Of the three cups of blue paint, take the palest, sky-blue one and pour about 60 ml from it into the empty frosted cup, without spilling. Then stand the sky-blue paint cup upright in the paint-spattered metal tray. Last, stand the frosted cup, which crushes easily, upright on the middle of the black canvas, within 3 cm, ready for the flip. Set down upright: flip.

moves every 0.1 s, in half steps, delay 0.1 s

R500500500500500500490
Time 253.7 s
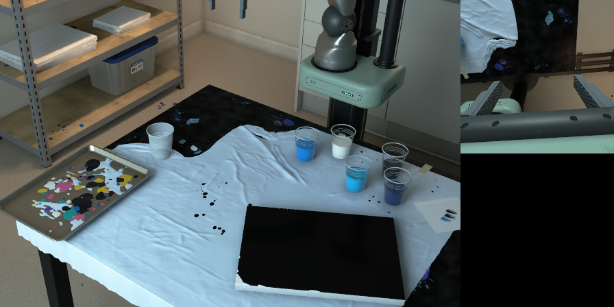C534 R502692738500600500420500560110e587616767

R506504494498496501500
R512512482497492502500
R522520468495484503500
R533526456493476504500
R541532446490472507500
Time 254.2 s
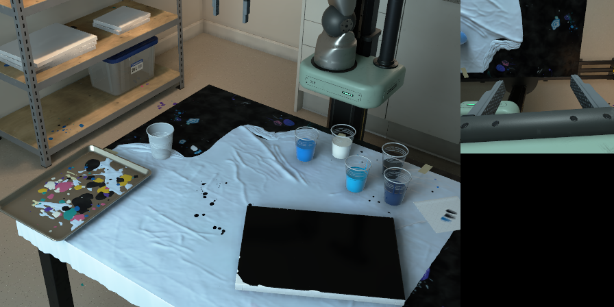C534 R506695733498600497415500553100e588616768

R545538438487468506500
R549540436486466504500
R550540435486466504500
R552540434488466503500
R550540435487468502500
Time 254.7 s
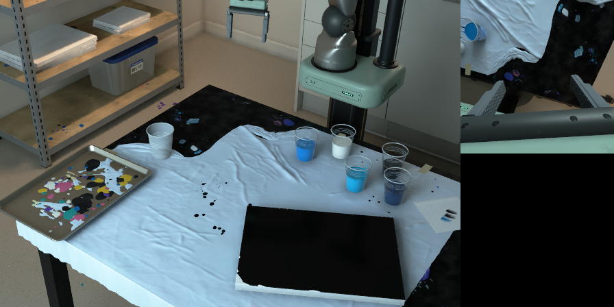C534 R519706715496599484403500524100e594615768

R550540435486466500500
R550540435486466500500
R552540434486466500500
R552540434484466498500
R553540436484466498500
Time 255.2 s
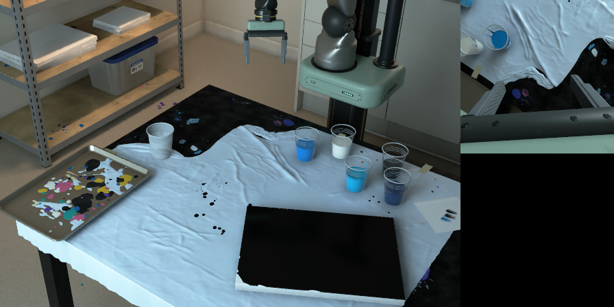C534 R532716699502596472400500494100e591615765

R553540436486466497500
R554538437487466494500
R554538437487466494500
R555540435487468494500
R556538436486468493500
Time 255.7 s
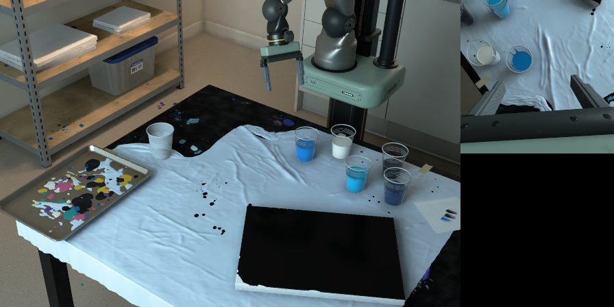C534 R548729679517591462409500459100e583617757

R554538437487466492500
R554538440487466492500
R553540438487466492500
R554540440489466491500
R555538439491468489500
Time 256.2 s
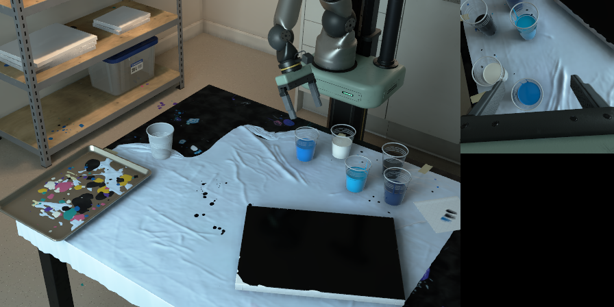C534 R564740661537584461427500431100e568624744

R557538441491468489500
R555538442491466489500
R554538440492466488500
R550536445494468487500
R545532453495472489500
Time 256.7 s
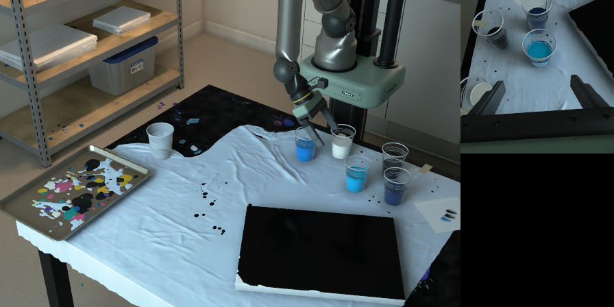C534 R579751644557576470454500411100e555639726

R536524464494480492500
R527518475497486495500
R513510487498492497500
hold
R500500500500500500500
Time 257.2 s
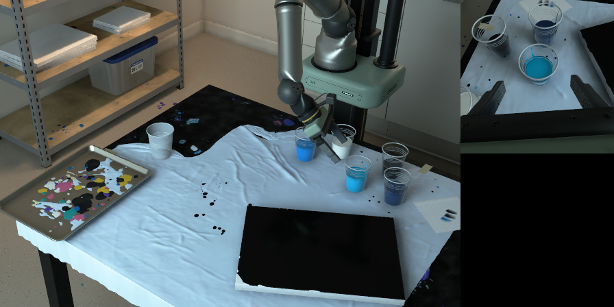C534 R586756636566572478468500405100e551651715

hold
R499500498500500500488
R503506498
R511516495
R522528490
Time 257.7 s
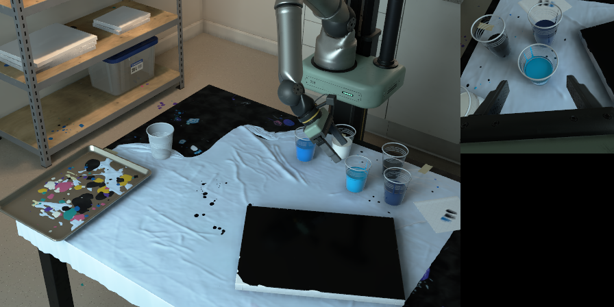C534 R587757636566572478468500405088e550651714

R532538486
R540544485
R543546486
R537542487
R529532490
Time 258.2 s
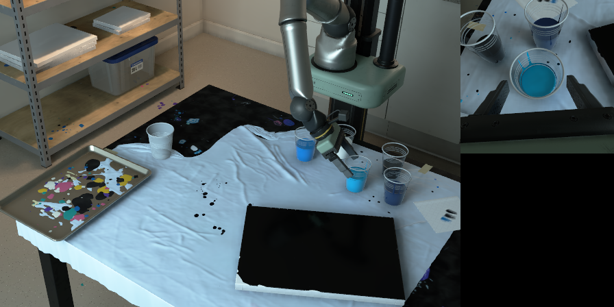C534 R597768632566572478468500405088e551659707

R523524494
R518518495
R509512496
R503504498
hold
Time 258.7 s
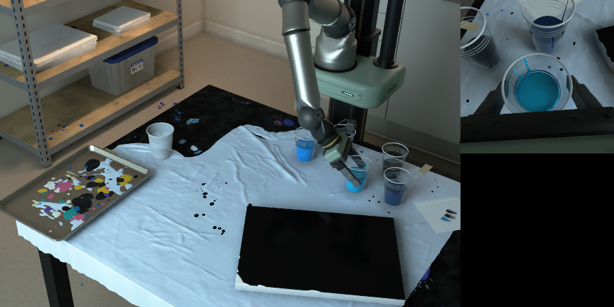C534 R602773631566572478468500405088e551664703

hold
R500500500500500500496
hold
R500500500500500500496
hold
R500500500500500500496
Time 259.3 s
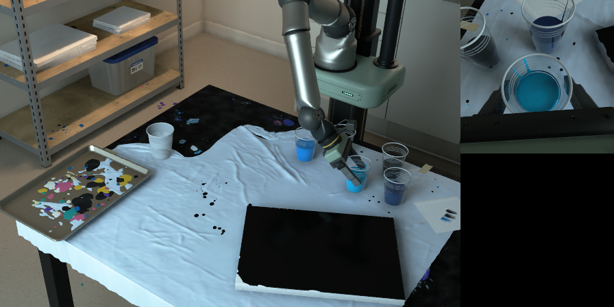C534 R602773630566572478468500405080e552664703

hold
R500500500500500500496
hold
R498500501500500500496
hold
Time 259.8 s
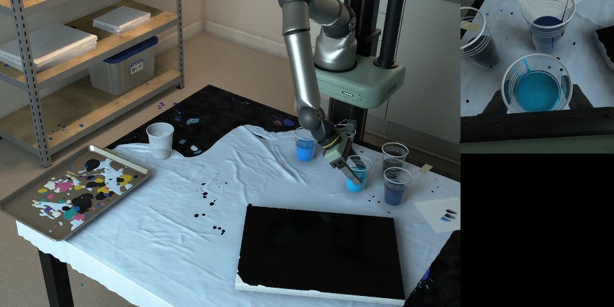C534 R602773630566572478468500405072e552664703

R500500500500500500496
hold
hold
R500500500500500500496
R500500500500500500496
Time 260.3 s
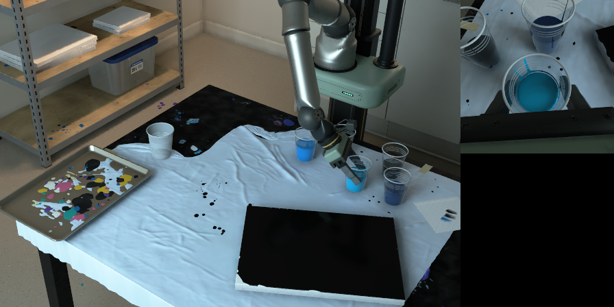C534 R602773631566572477468500405067e551664703

R500500500500500500505
hold
R500496500
R500482500
R500462500
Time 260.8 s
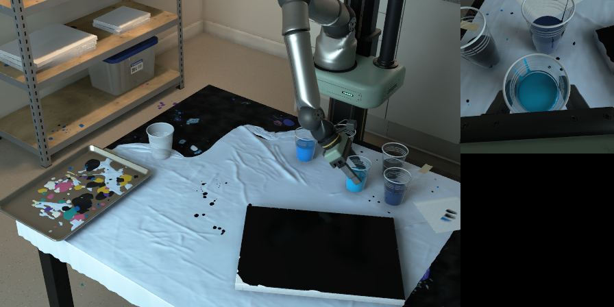C534 R602773631566572478468500405065e552664703

R500440500
R500420500
R498404501e531436535
R489400502500502500500
R465410509502508499500
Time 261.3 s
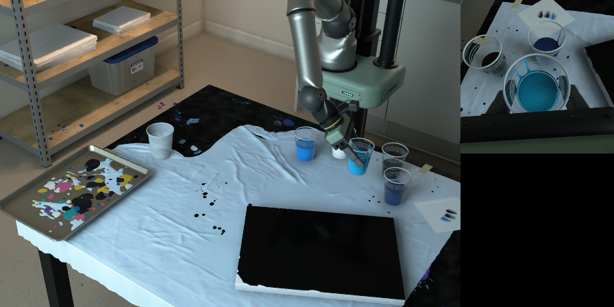C534 R601755631566572477468500405065e557651710

R437428518502516499500
R416458525500520500500
R405486527500524500500
R398500527499526498500
R396502528500524500500
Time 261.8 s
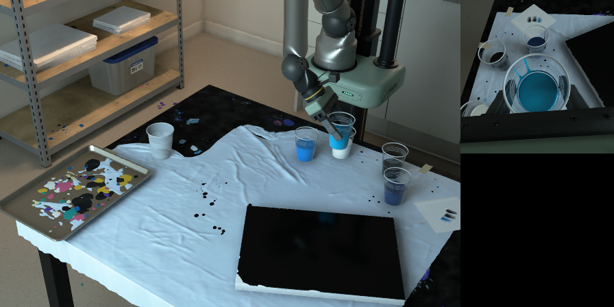C534 R583739636561572468453500412065e556639724

R396504528500524500500
R397504530500526500500e482494534
R396504531500526500500
R399502529500524500500
R396504528500526500500
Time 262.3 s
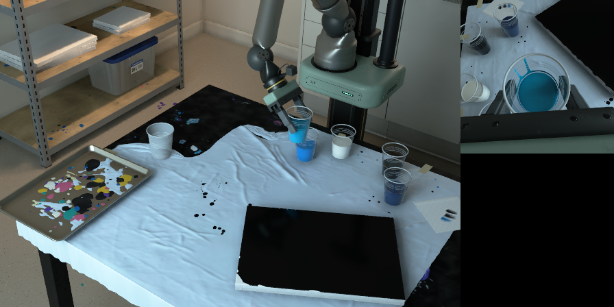C534 R554740645552572453433500426065e549638735

R397504530500526500500
R396504531500526500500
R395502529500526500500
R396502528501524502500
R396504531501524502500
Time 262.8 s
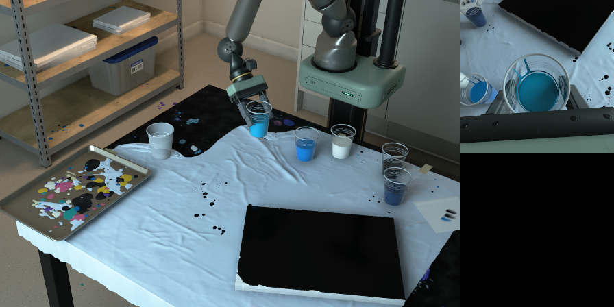C534 R525741653539572442417500445065e542639743

R396504531500526500500
R396502531500526500500e478514514
R397502530500526500500e478516510
R396504531498526501500e476518511
R395504534498526501500
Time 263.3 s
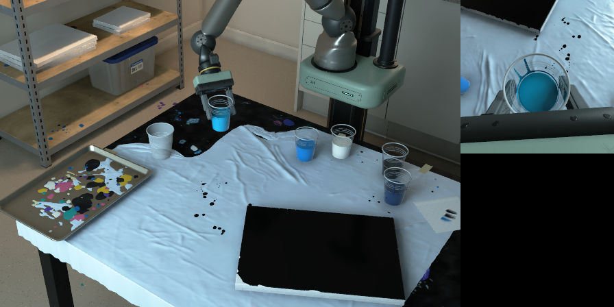C534 R496742662524572435406501466065e536643747

R397504533500526500500
R394502532500526500500
R396502531500526500500
R396502531501526502500
R397502533499526503500
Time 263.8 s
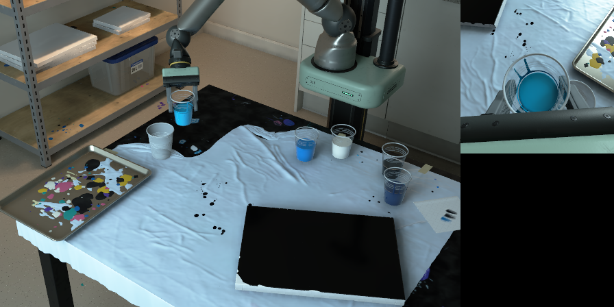C534 R467743672507572431400501491065e528650750

R395504534498526501500
R397504533500526500500
R408502528500522500500
R423502525500520500500
R443502519500514500500
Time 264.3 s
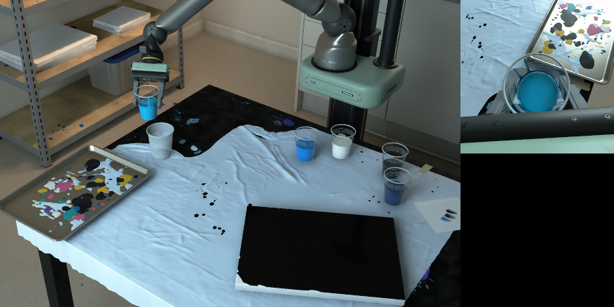C534 R439744681490572431401500514065e520661751

R462500511499510503500
R482498505
hold
hold
hold
R500500500504500507500
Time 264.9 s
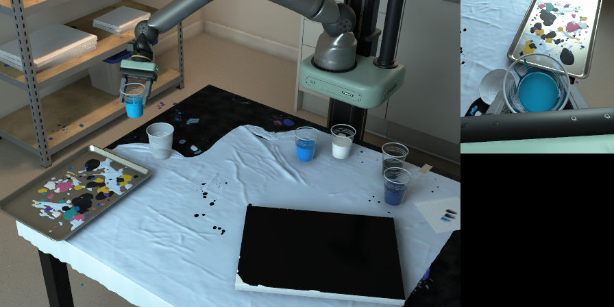C534 R430744684484572432403500522065e517666751

R500500500510500515500
R500500500514500522500
R500502500518500527500
R502502496519500528500e528470477
R504502495520500530500
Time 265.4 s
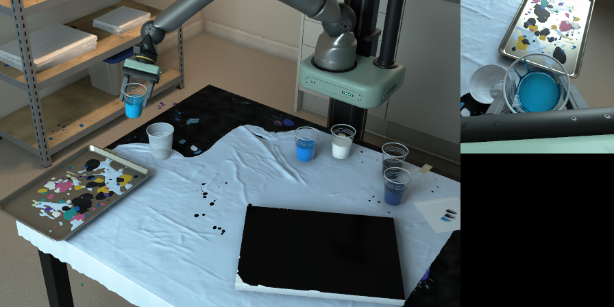C534 R429745684473575440404482521065e521660748

R507506493518500531500
R512512492518500531500
R515516490520500530500
R518516488519500528500
R519516489519500528500
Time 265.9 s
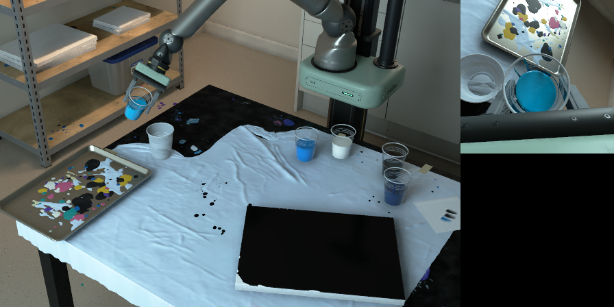C534 R432747682451574454414452515065e528654743

R518514491518500531500
R515508490518500531500
R510502493520500530500e512498475
R507496496520502530500
R503492498517502529500
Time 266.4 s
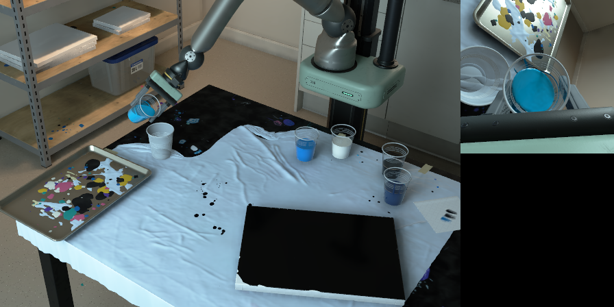C534 R436750679431564467431427503065e531652738

R503490498514500524500
R502492499511500517500
R502494499508500512500
R500496500506500508500
R500496500504500507500
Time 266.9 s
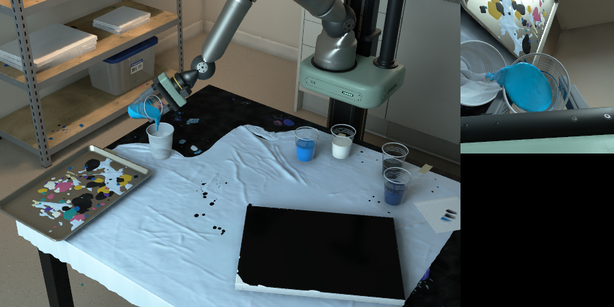C534 R437748679419553475447415493065e534652732

R500498500503500505500
R502498499503500505500
R502498499503500505500
R500498500
R501498502502500503500
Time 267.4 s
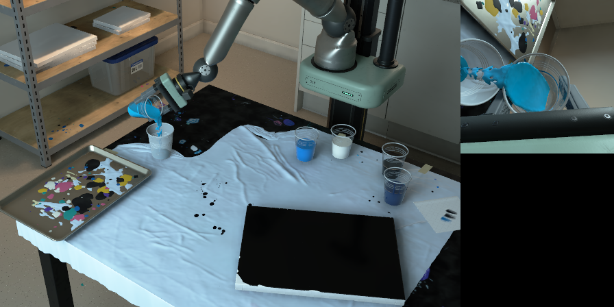C534 R437748678416549477452413490065e535653730

hold
R502498499502500503500
R500498500501500504500
R500498500501500504500
R500498500502500503500
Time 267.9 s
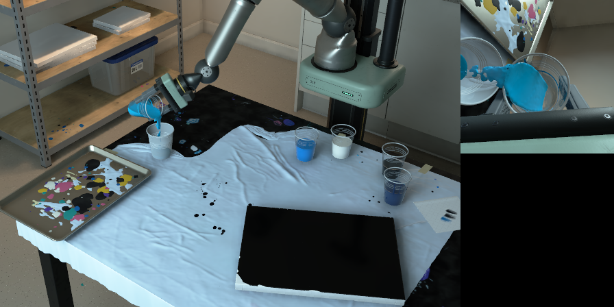C534 R437747678415547477455412489065e536653729

hold
R500498500501500502500
hold
hold
R500500500500500500505
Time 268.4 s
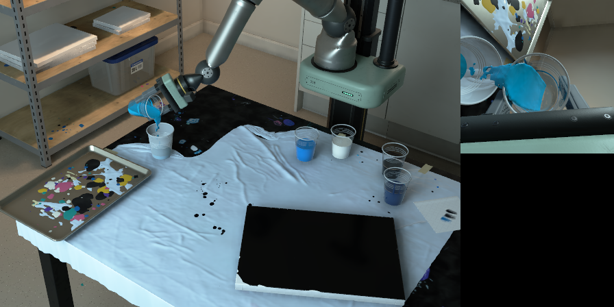C534 R437747678414545478456411487065e536653728

hold
hold
hold
R502498499503500505500
R502496499506500508500
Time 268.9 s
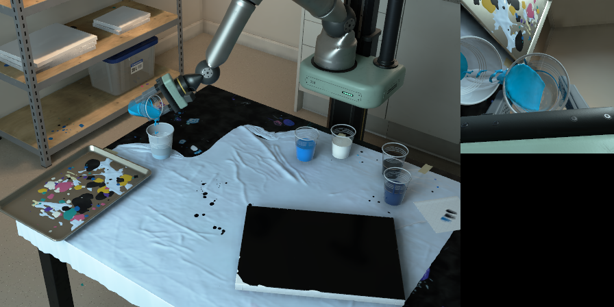C534 R437747678414545478456411487065e536653728

R502496499504500507500
R500496500503500505500
R500498500503500505500
hold
R500500500501500502500
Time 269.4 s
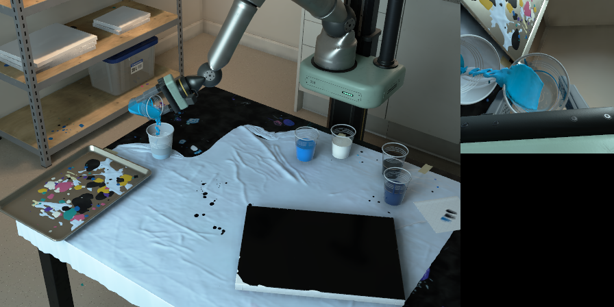C534 R437746678411541480462409484065e537654726

hold
R500500500498500497500
R500502500494500492500e493496514
R498506501491500487500
R498510504488500482500
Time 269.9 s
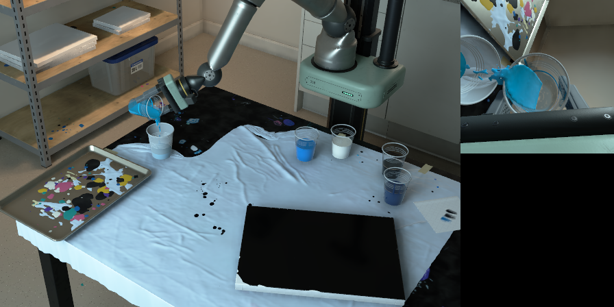C534 R437746678412543479460410485065e536653727

R498510501484500477500
R497512502484500472500
R497512502483500471500
R497510502481500472500
R496506505481500472500
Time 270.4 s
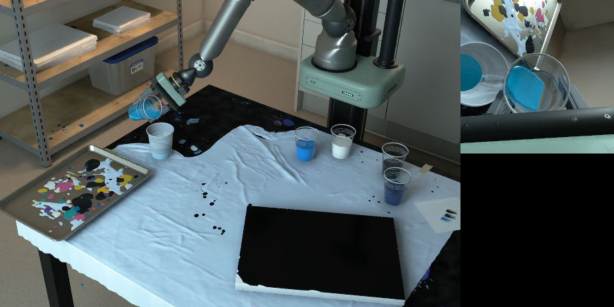C534 R436750679424558472440420498065e533652734

R492500506483500471500
R488494508483500471500
R486490507481498472500
R485486510481500472500
R483484511481500472500
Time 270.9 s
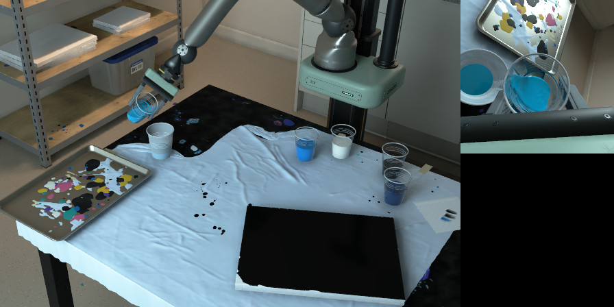C534 R434749680442571460420441511065e529652741

R484484508481500472500e486514507
R483486511481500472500
R490488507483498471500
R493492507483500471500
R497498502481500472500
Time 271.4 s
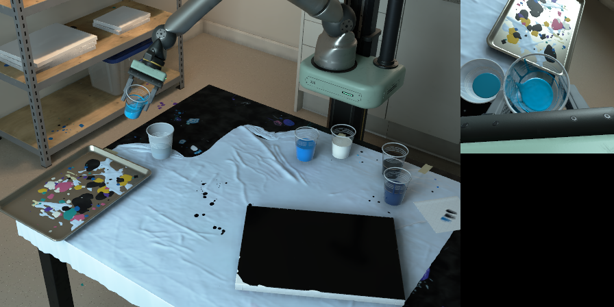C534 R430745683463576447407468519065e525656744

R499498498482500473500
R498498501483500475500
R500498500487500480500
R500498500490500485500
R502500499493500490500
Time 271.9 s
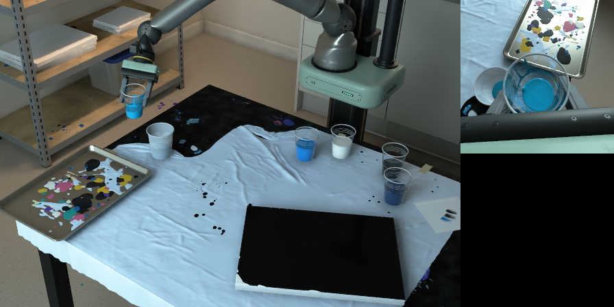C534 R429745683481573435403494522065e519664748

R500500500497500495500
R500500500
hold
hold
hold
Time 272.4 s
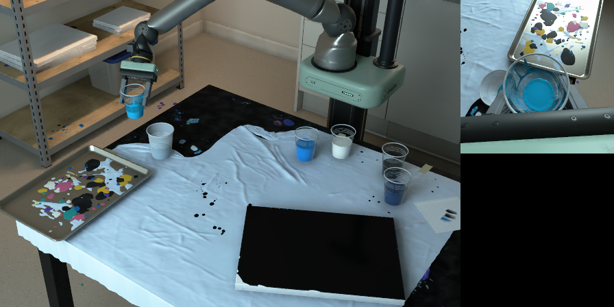C534 R430745683485572432402500522065e518666749

hold
hold
hold
hold
hold
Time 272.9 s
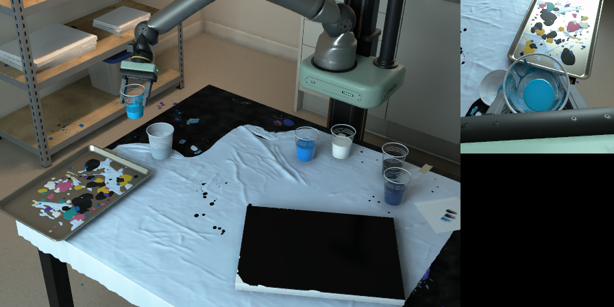C534 R430745683485572432402500522065e518666749

hold
hold
hold
hold
B500494500
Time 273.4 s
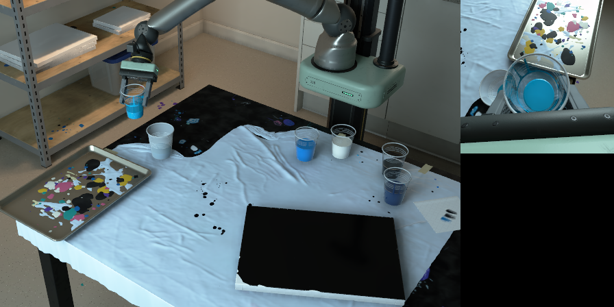C534 R430745683485572432402500522065e518666749

B500482500
B500467500
B500455500
B501447500
B501443500
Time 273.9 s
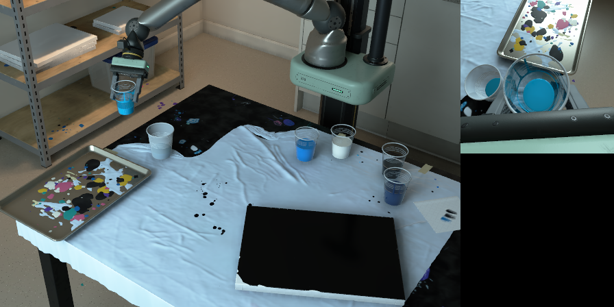C534 R422745689484572433403500522065e507666757

B500444500
B500449500
B500458500
B500470500
B500484500
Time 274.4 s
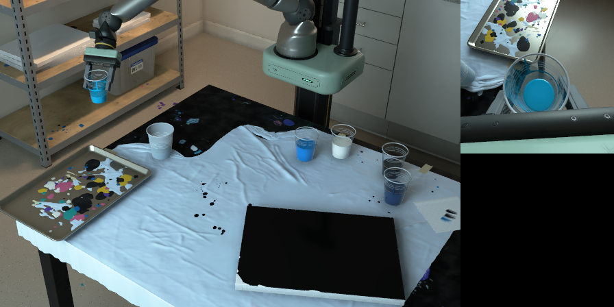C534 R396745709485572432402500522065e484666774

hold
hold
hold
hold
hold
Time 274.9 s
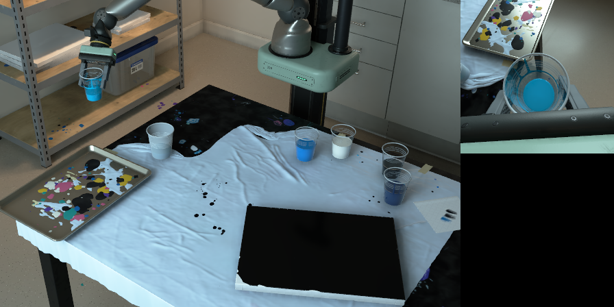C534 R393745711485572432402500522065e481666776

hold
R503502483500504500500
R507502464500508500500
R512504442500512500500
R513506426500518500500
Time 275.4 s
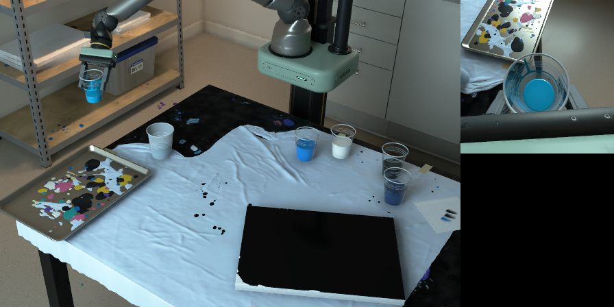C534 R394745707483572433403500525065e481666774

R516508412500522500500
R519508403500522500500
R520508400500522500500
R519508398499524503500
R519508398499524503500
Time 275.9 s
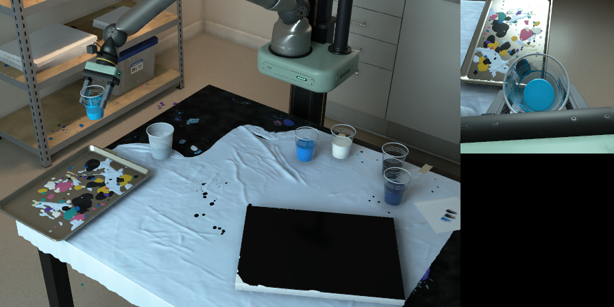C534 R398747683470572438410501543065e487667758

R518510401500524500500
R518512401500524500500
R518512401500524500500
R517528407500522500500
R518548418498518501500
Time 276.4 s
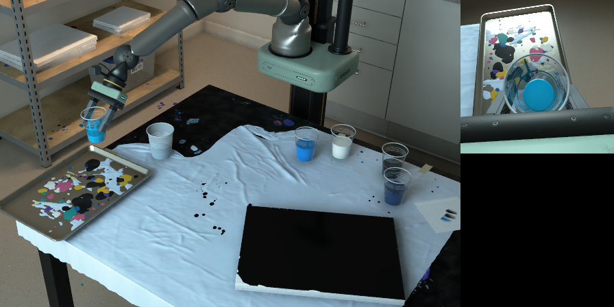C534 R402750655457572446422500563065e499679735

R511566445498514501500
R504574471
R502566489500502500500
R499548498
R500530500
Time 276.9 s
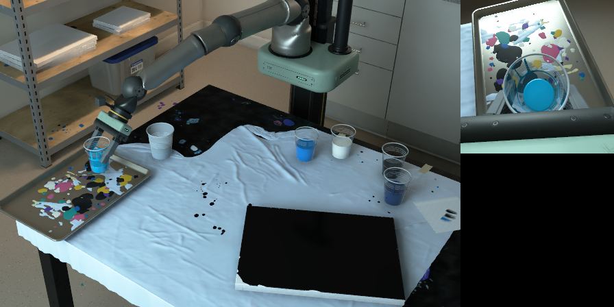C534 R405767641451572451429500571065e501702726

R499522503
R501510502
hold
hold
hold
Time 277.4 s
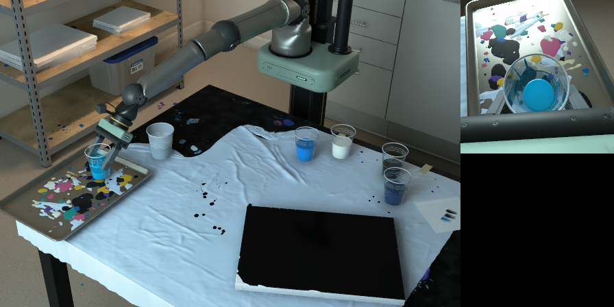C534 R405772641451572451429500571065e501706726

hold
R502502499
hold
hold
hold
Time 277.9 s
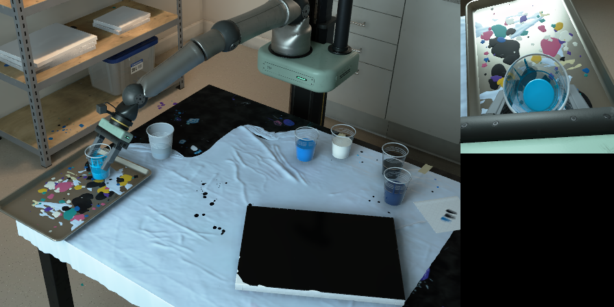C534 R405772641451572451429500571065e501706726

hold
R500502500500500500536
hold
hold
hold
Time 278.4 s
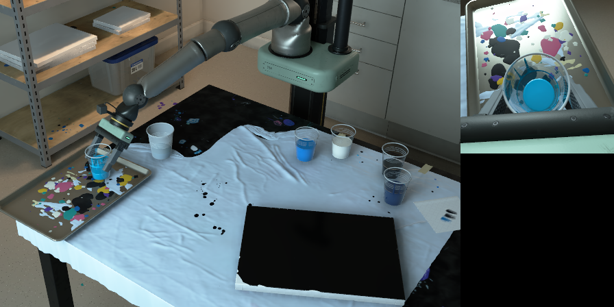C534 R405773641451572451429500571094e501706726

R501496502
R508486509
R518472517
R528456527
R536448539e531390506
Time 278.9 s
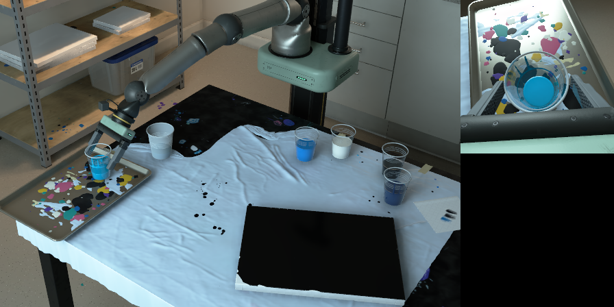C534 R407769643451572451429500571101e503697725

R547442545502498499500
R557446553505494497500
R567460561507488493500
R575476563511482491500
R578490563514476488500
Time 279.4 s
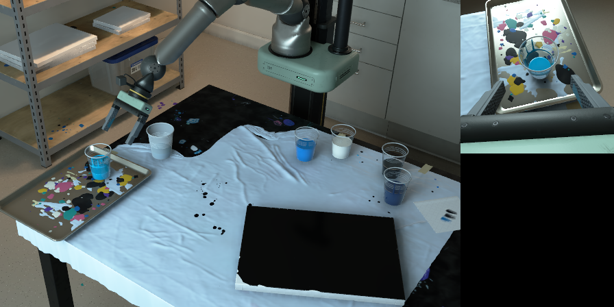C534 R422756656455574450426500567101e509666733

R581498564516474487500
R580500567517474489500
R578498563515474490500
R567500557515478490500
R553500547513482494500
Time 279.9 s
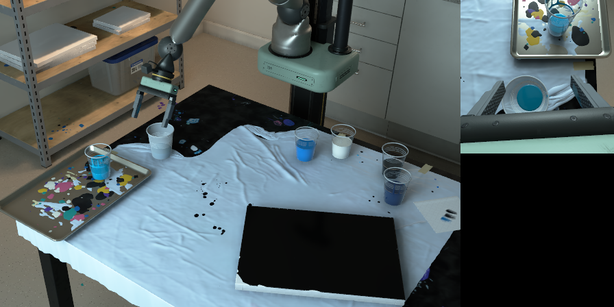C534 R445754673474584452412500547101e512647748

R541500533509486496500
R526500524507490496500
R512502511
hold
hold
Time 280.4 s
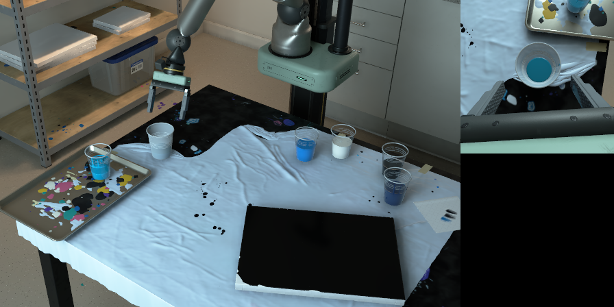C534 R455754682483588456407500537101e515642753

hold
hold
R497512495500500500496
R493526490
R491540482e485530474
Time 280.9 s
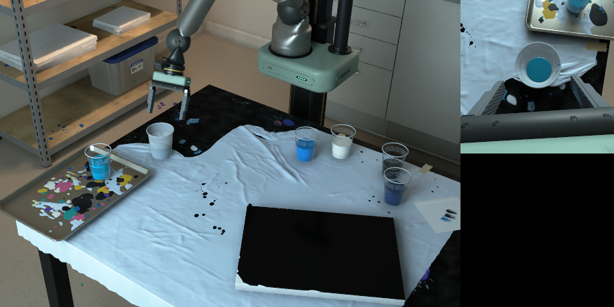C534 R455755681483588456407500537096e515642752

R489548476e482538469
R490556471e476544471
R488556474
R490546478
R493536483
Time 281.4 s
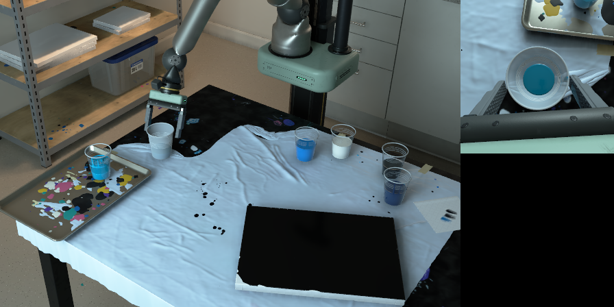C534 R452768675483588456407500537097e509653745

R496528486
R496520491
R498510494
hold
hold
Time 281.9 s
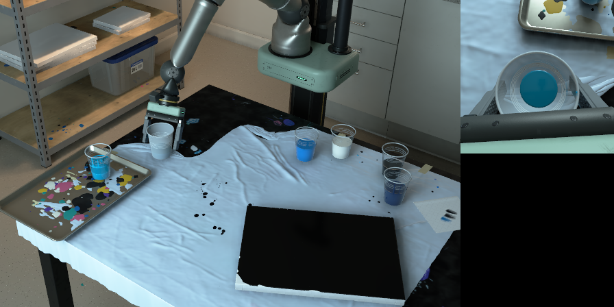C534 R450775671483588456407500537097e506659742

hold
hold
hold
R500500500500500500497
R500500500500500500496
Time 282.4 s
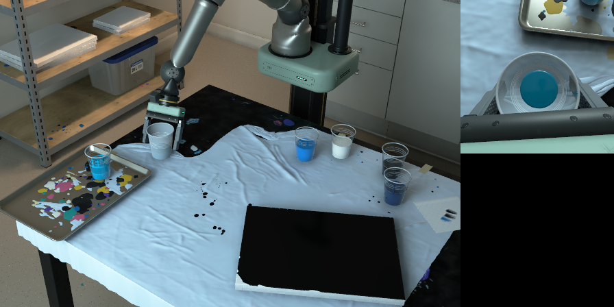C534 R450775671483588456407500537097e506659742

hold
R500500500500500500497
hold
R500500500500500500497
hold
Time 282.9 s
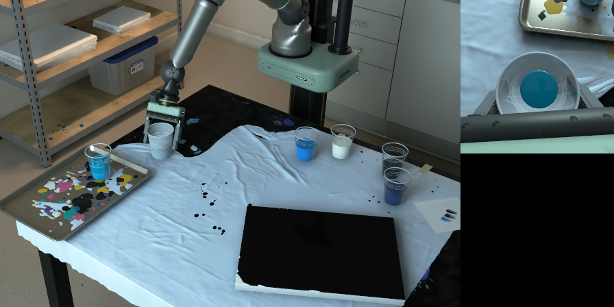C534 R450775671483588456407500537090e506659742

R500500500500500500497
hold
R500500500500500500497
hold
R500500500500500500497
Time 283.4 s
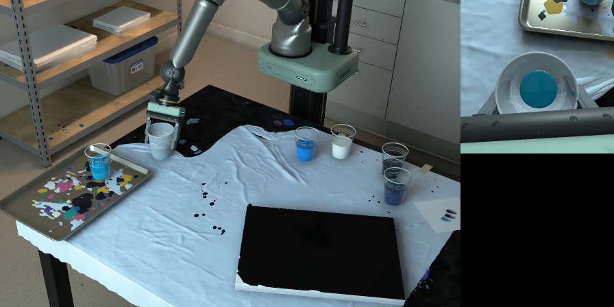C534 R450775671483588456407500537081e506659742

hold
hold
hold
R500500500500500500497
R500500500500500500496
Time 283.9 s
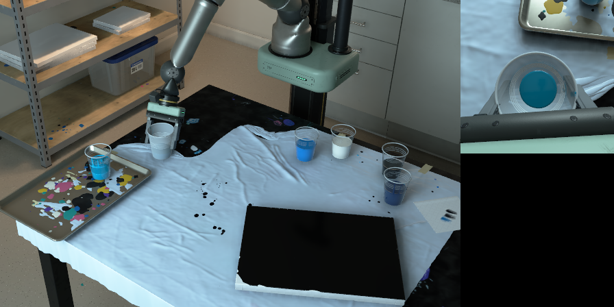C534 R450775671483588456407500537078e506659742

R500500500500500500509
hold
R500500500500500500497
hold
hold
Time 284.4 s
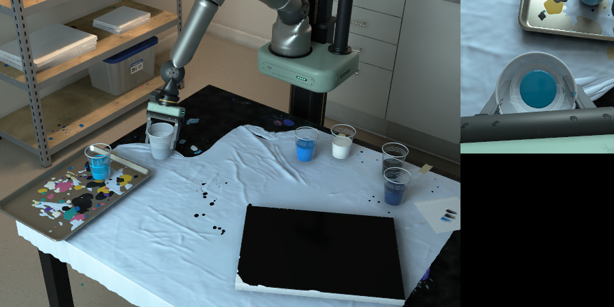C534 R450775671483588456407500537077e506659742

R500500500500500500509
hold
hold
hold
hold
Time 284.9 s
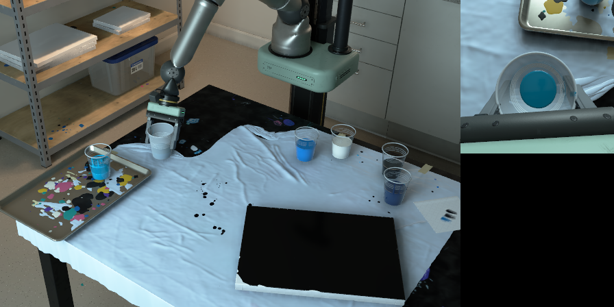C534 R450775671483588456407500537077e506659742

hold
hold
hold
R500484500
R500464500
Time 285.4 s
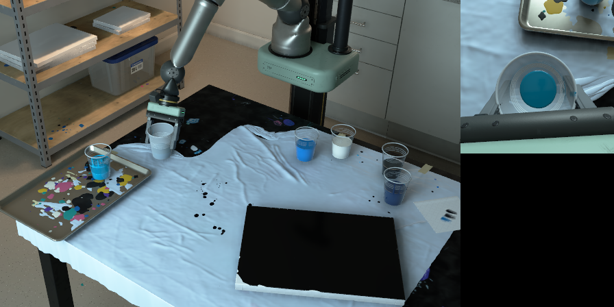C534 R450775671483588456407500537077e506659742

R502440499
R504426492500498500500
R518420473500492500500
R531424453502488499500
R545446431502484499500
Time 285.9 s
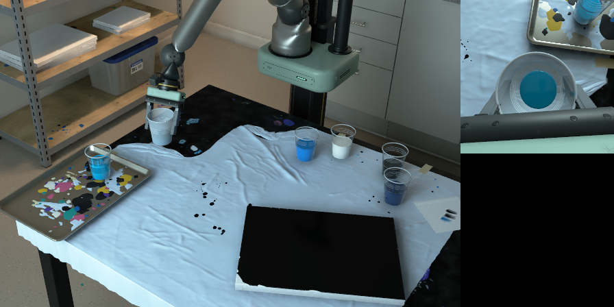C534 R452759669484588455406500534077e514651743

R554470418500480500500
R557484412498476501500
R558488411498476501500
R558490411500478500500e522534457
R559490412500478500500e522538457
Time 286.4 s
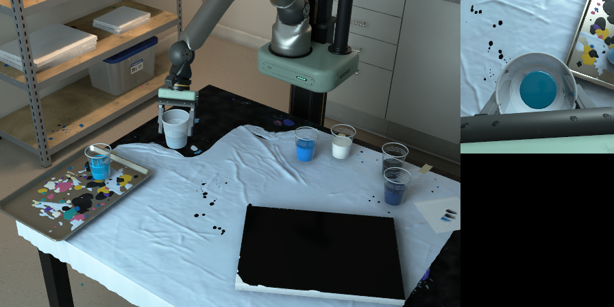C534 R466750646493588454401500515077e521654734

R559488412500476500500e517544460
R556488415500476500500
R552490422498480501500
R543492435497484499500
R533494452499488498500
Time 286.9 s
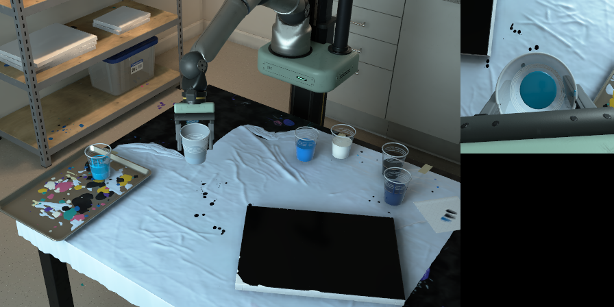C534 R482747622503589454400500494077e525667723

R521496467500492500500
R511496483498496501500
hold
R500500500
hold
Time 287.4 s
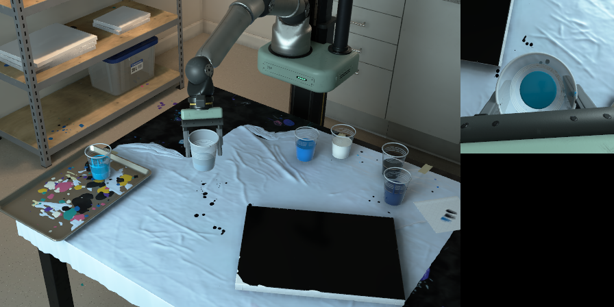C534 R487746614506588453401500487077e526674719

hold
hold
hold
hold
B500504500
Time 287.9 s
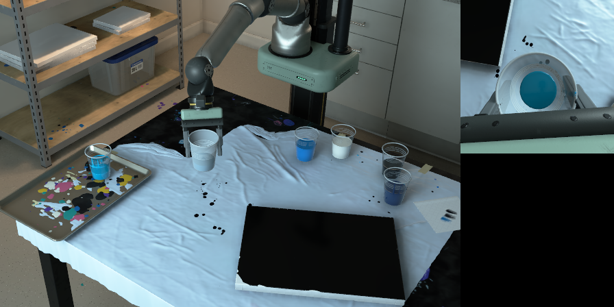C534 R487746614506588453401500487077e526674719

B500511500
B500521500
B500531500
B500540500
B500548500
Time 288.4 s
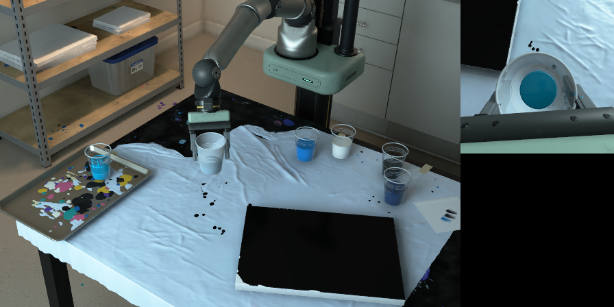C534 R494746609506588453401500487077e533674714

B500555500
B499560500
B499563501
B500565501
B500565500
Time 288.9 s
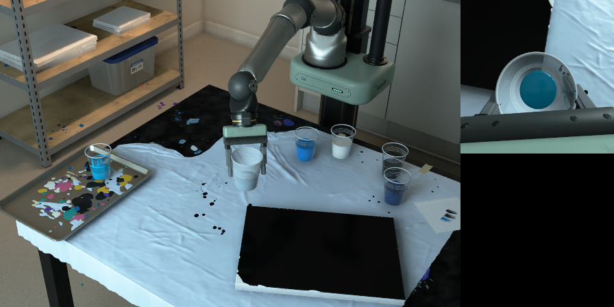C534 R519746590506588453401500487077e558674695

B500564500
B500561500
B499557500
B499551500
B500543500
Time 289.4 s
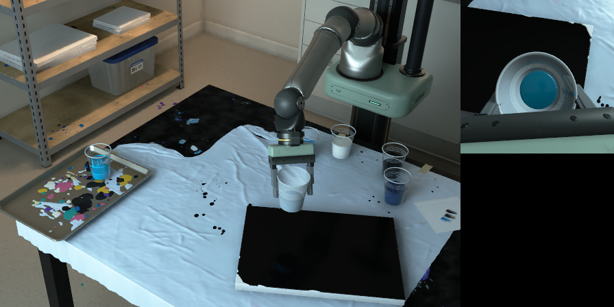C534 R547746569506588453401500487077e586674674

B500534500
B500525500
B500515500
hold
hold
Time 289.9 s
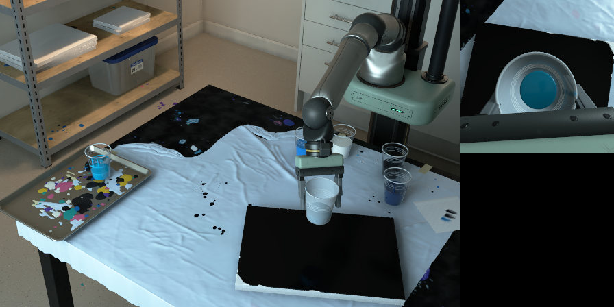C534 R561746559506588453401500487077e600674664

hold
hold
hold
hold
hold
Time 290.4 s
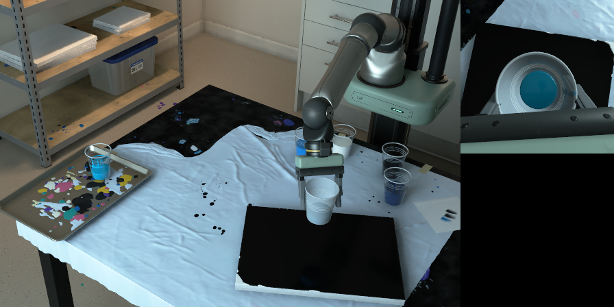C534 R561746559506588453401500487077e600674664

hold
hold
hold
hold
hold
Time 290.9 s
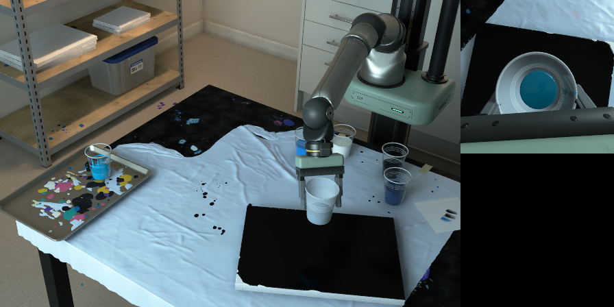C534 R561746559506588453401500487077e600674664

R502514499
R505530497
R508550494
R508562494
R507566493
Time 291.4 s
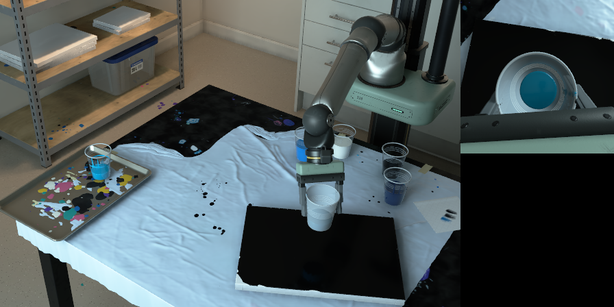C534 R562752558506588453401500487077e600676663

R508564494
R505550497
R502536499
R500526500
R500518500
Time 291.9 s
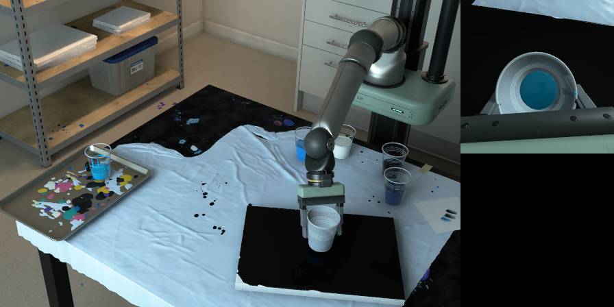C534 R563768557506588453401500487077e599685660

R500508500
hold
hold
hold
hold
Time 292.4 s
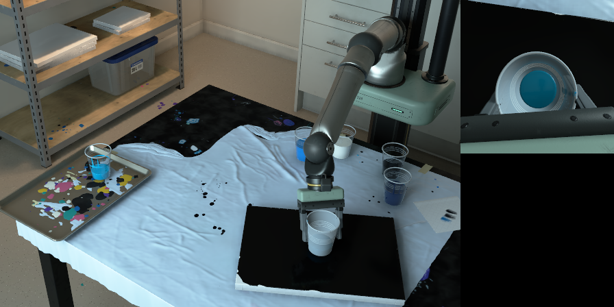C534 R564770557506588453401500487077e598686660

R498500501
hold
R498500501
hold
hold
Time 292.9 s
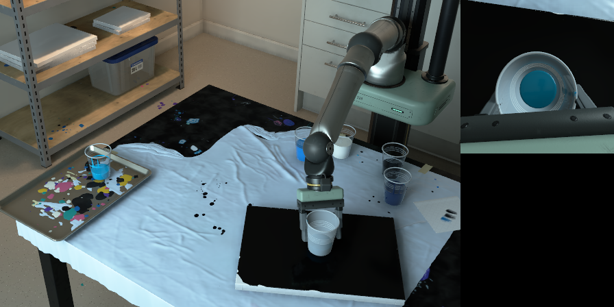C534 R563770557506588453401500487077e598686660

hold
hold
hold
hold
hold
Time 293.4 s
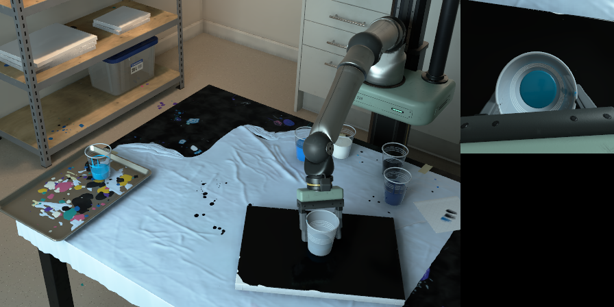C534 R563770557506588453401500487077e598686660

R500500500500500500523
hold
hold
hold
hold
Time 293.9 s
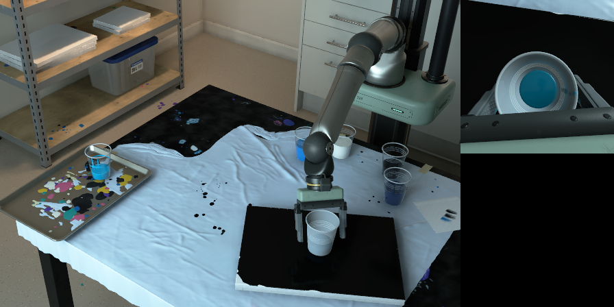C534 R563770557506588453401500487100e598686660

R499488506
R497474514
R496458522
R496446529
R496432537
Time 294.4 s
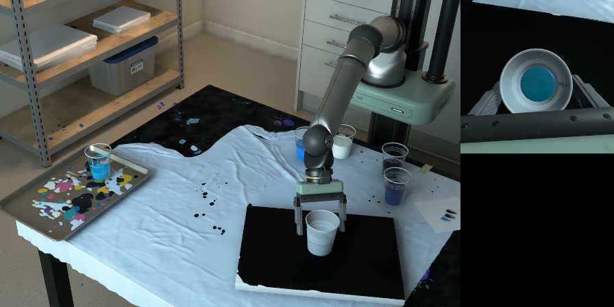C534 R563765560506588453401500487100e598679662

R495424539
R495418539
R496418537
R496426529e515450526
R496438522
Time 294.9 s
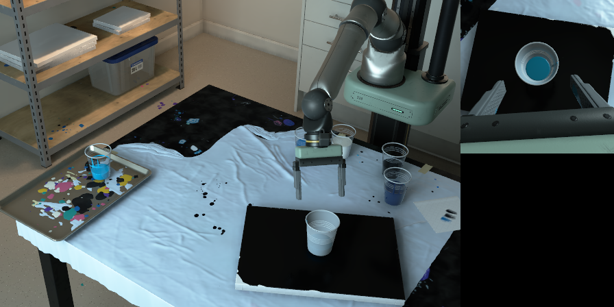C534 R562743570506588453401500487100e600660672

R498454516
R496468512
R499484506
hold
hold
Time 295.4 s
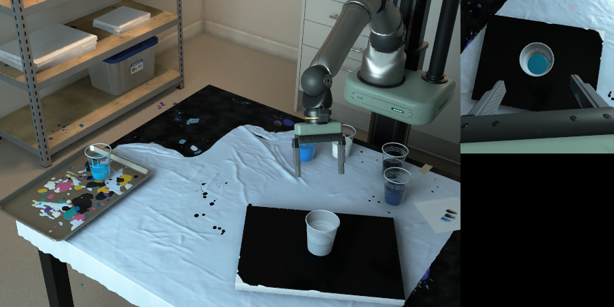C534 R561732575506588453401500487100e602653676

R500500500
hold
hold
hold
hold
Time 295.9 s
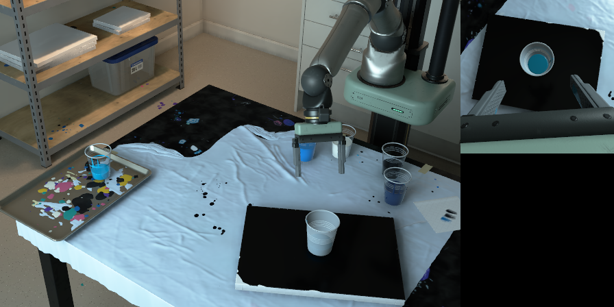C534 R561732575506588453401500487100e602653676

hold
hold
hold
hold
hold
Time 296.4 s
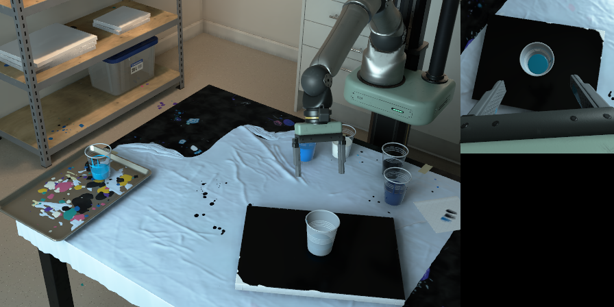C534 R561732575506588453401500487100e602653676

hold
hold
hold
hold
hold
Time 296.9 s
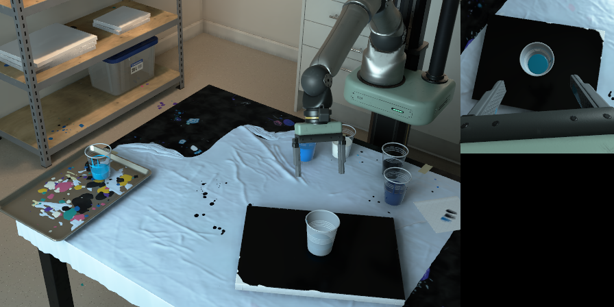C534 R561732575506588453401500487100e602653676

done
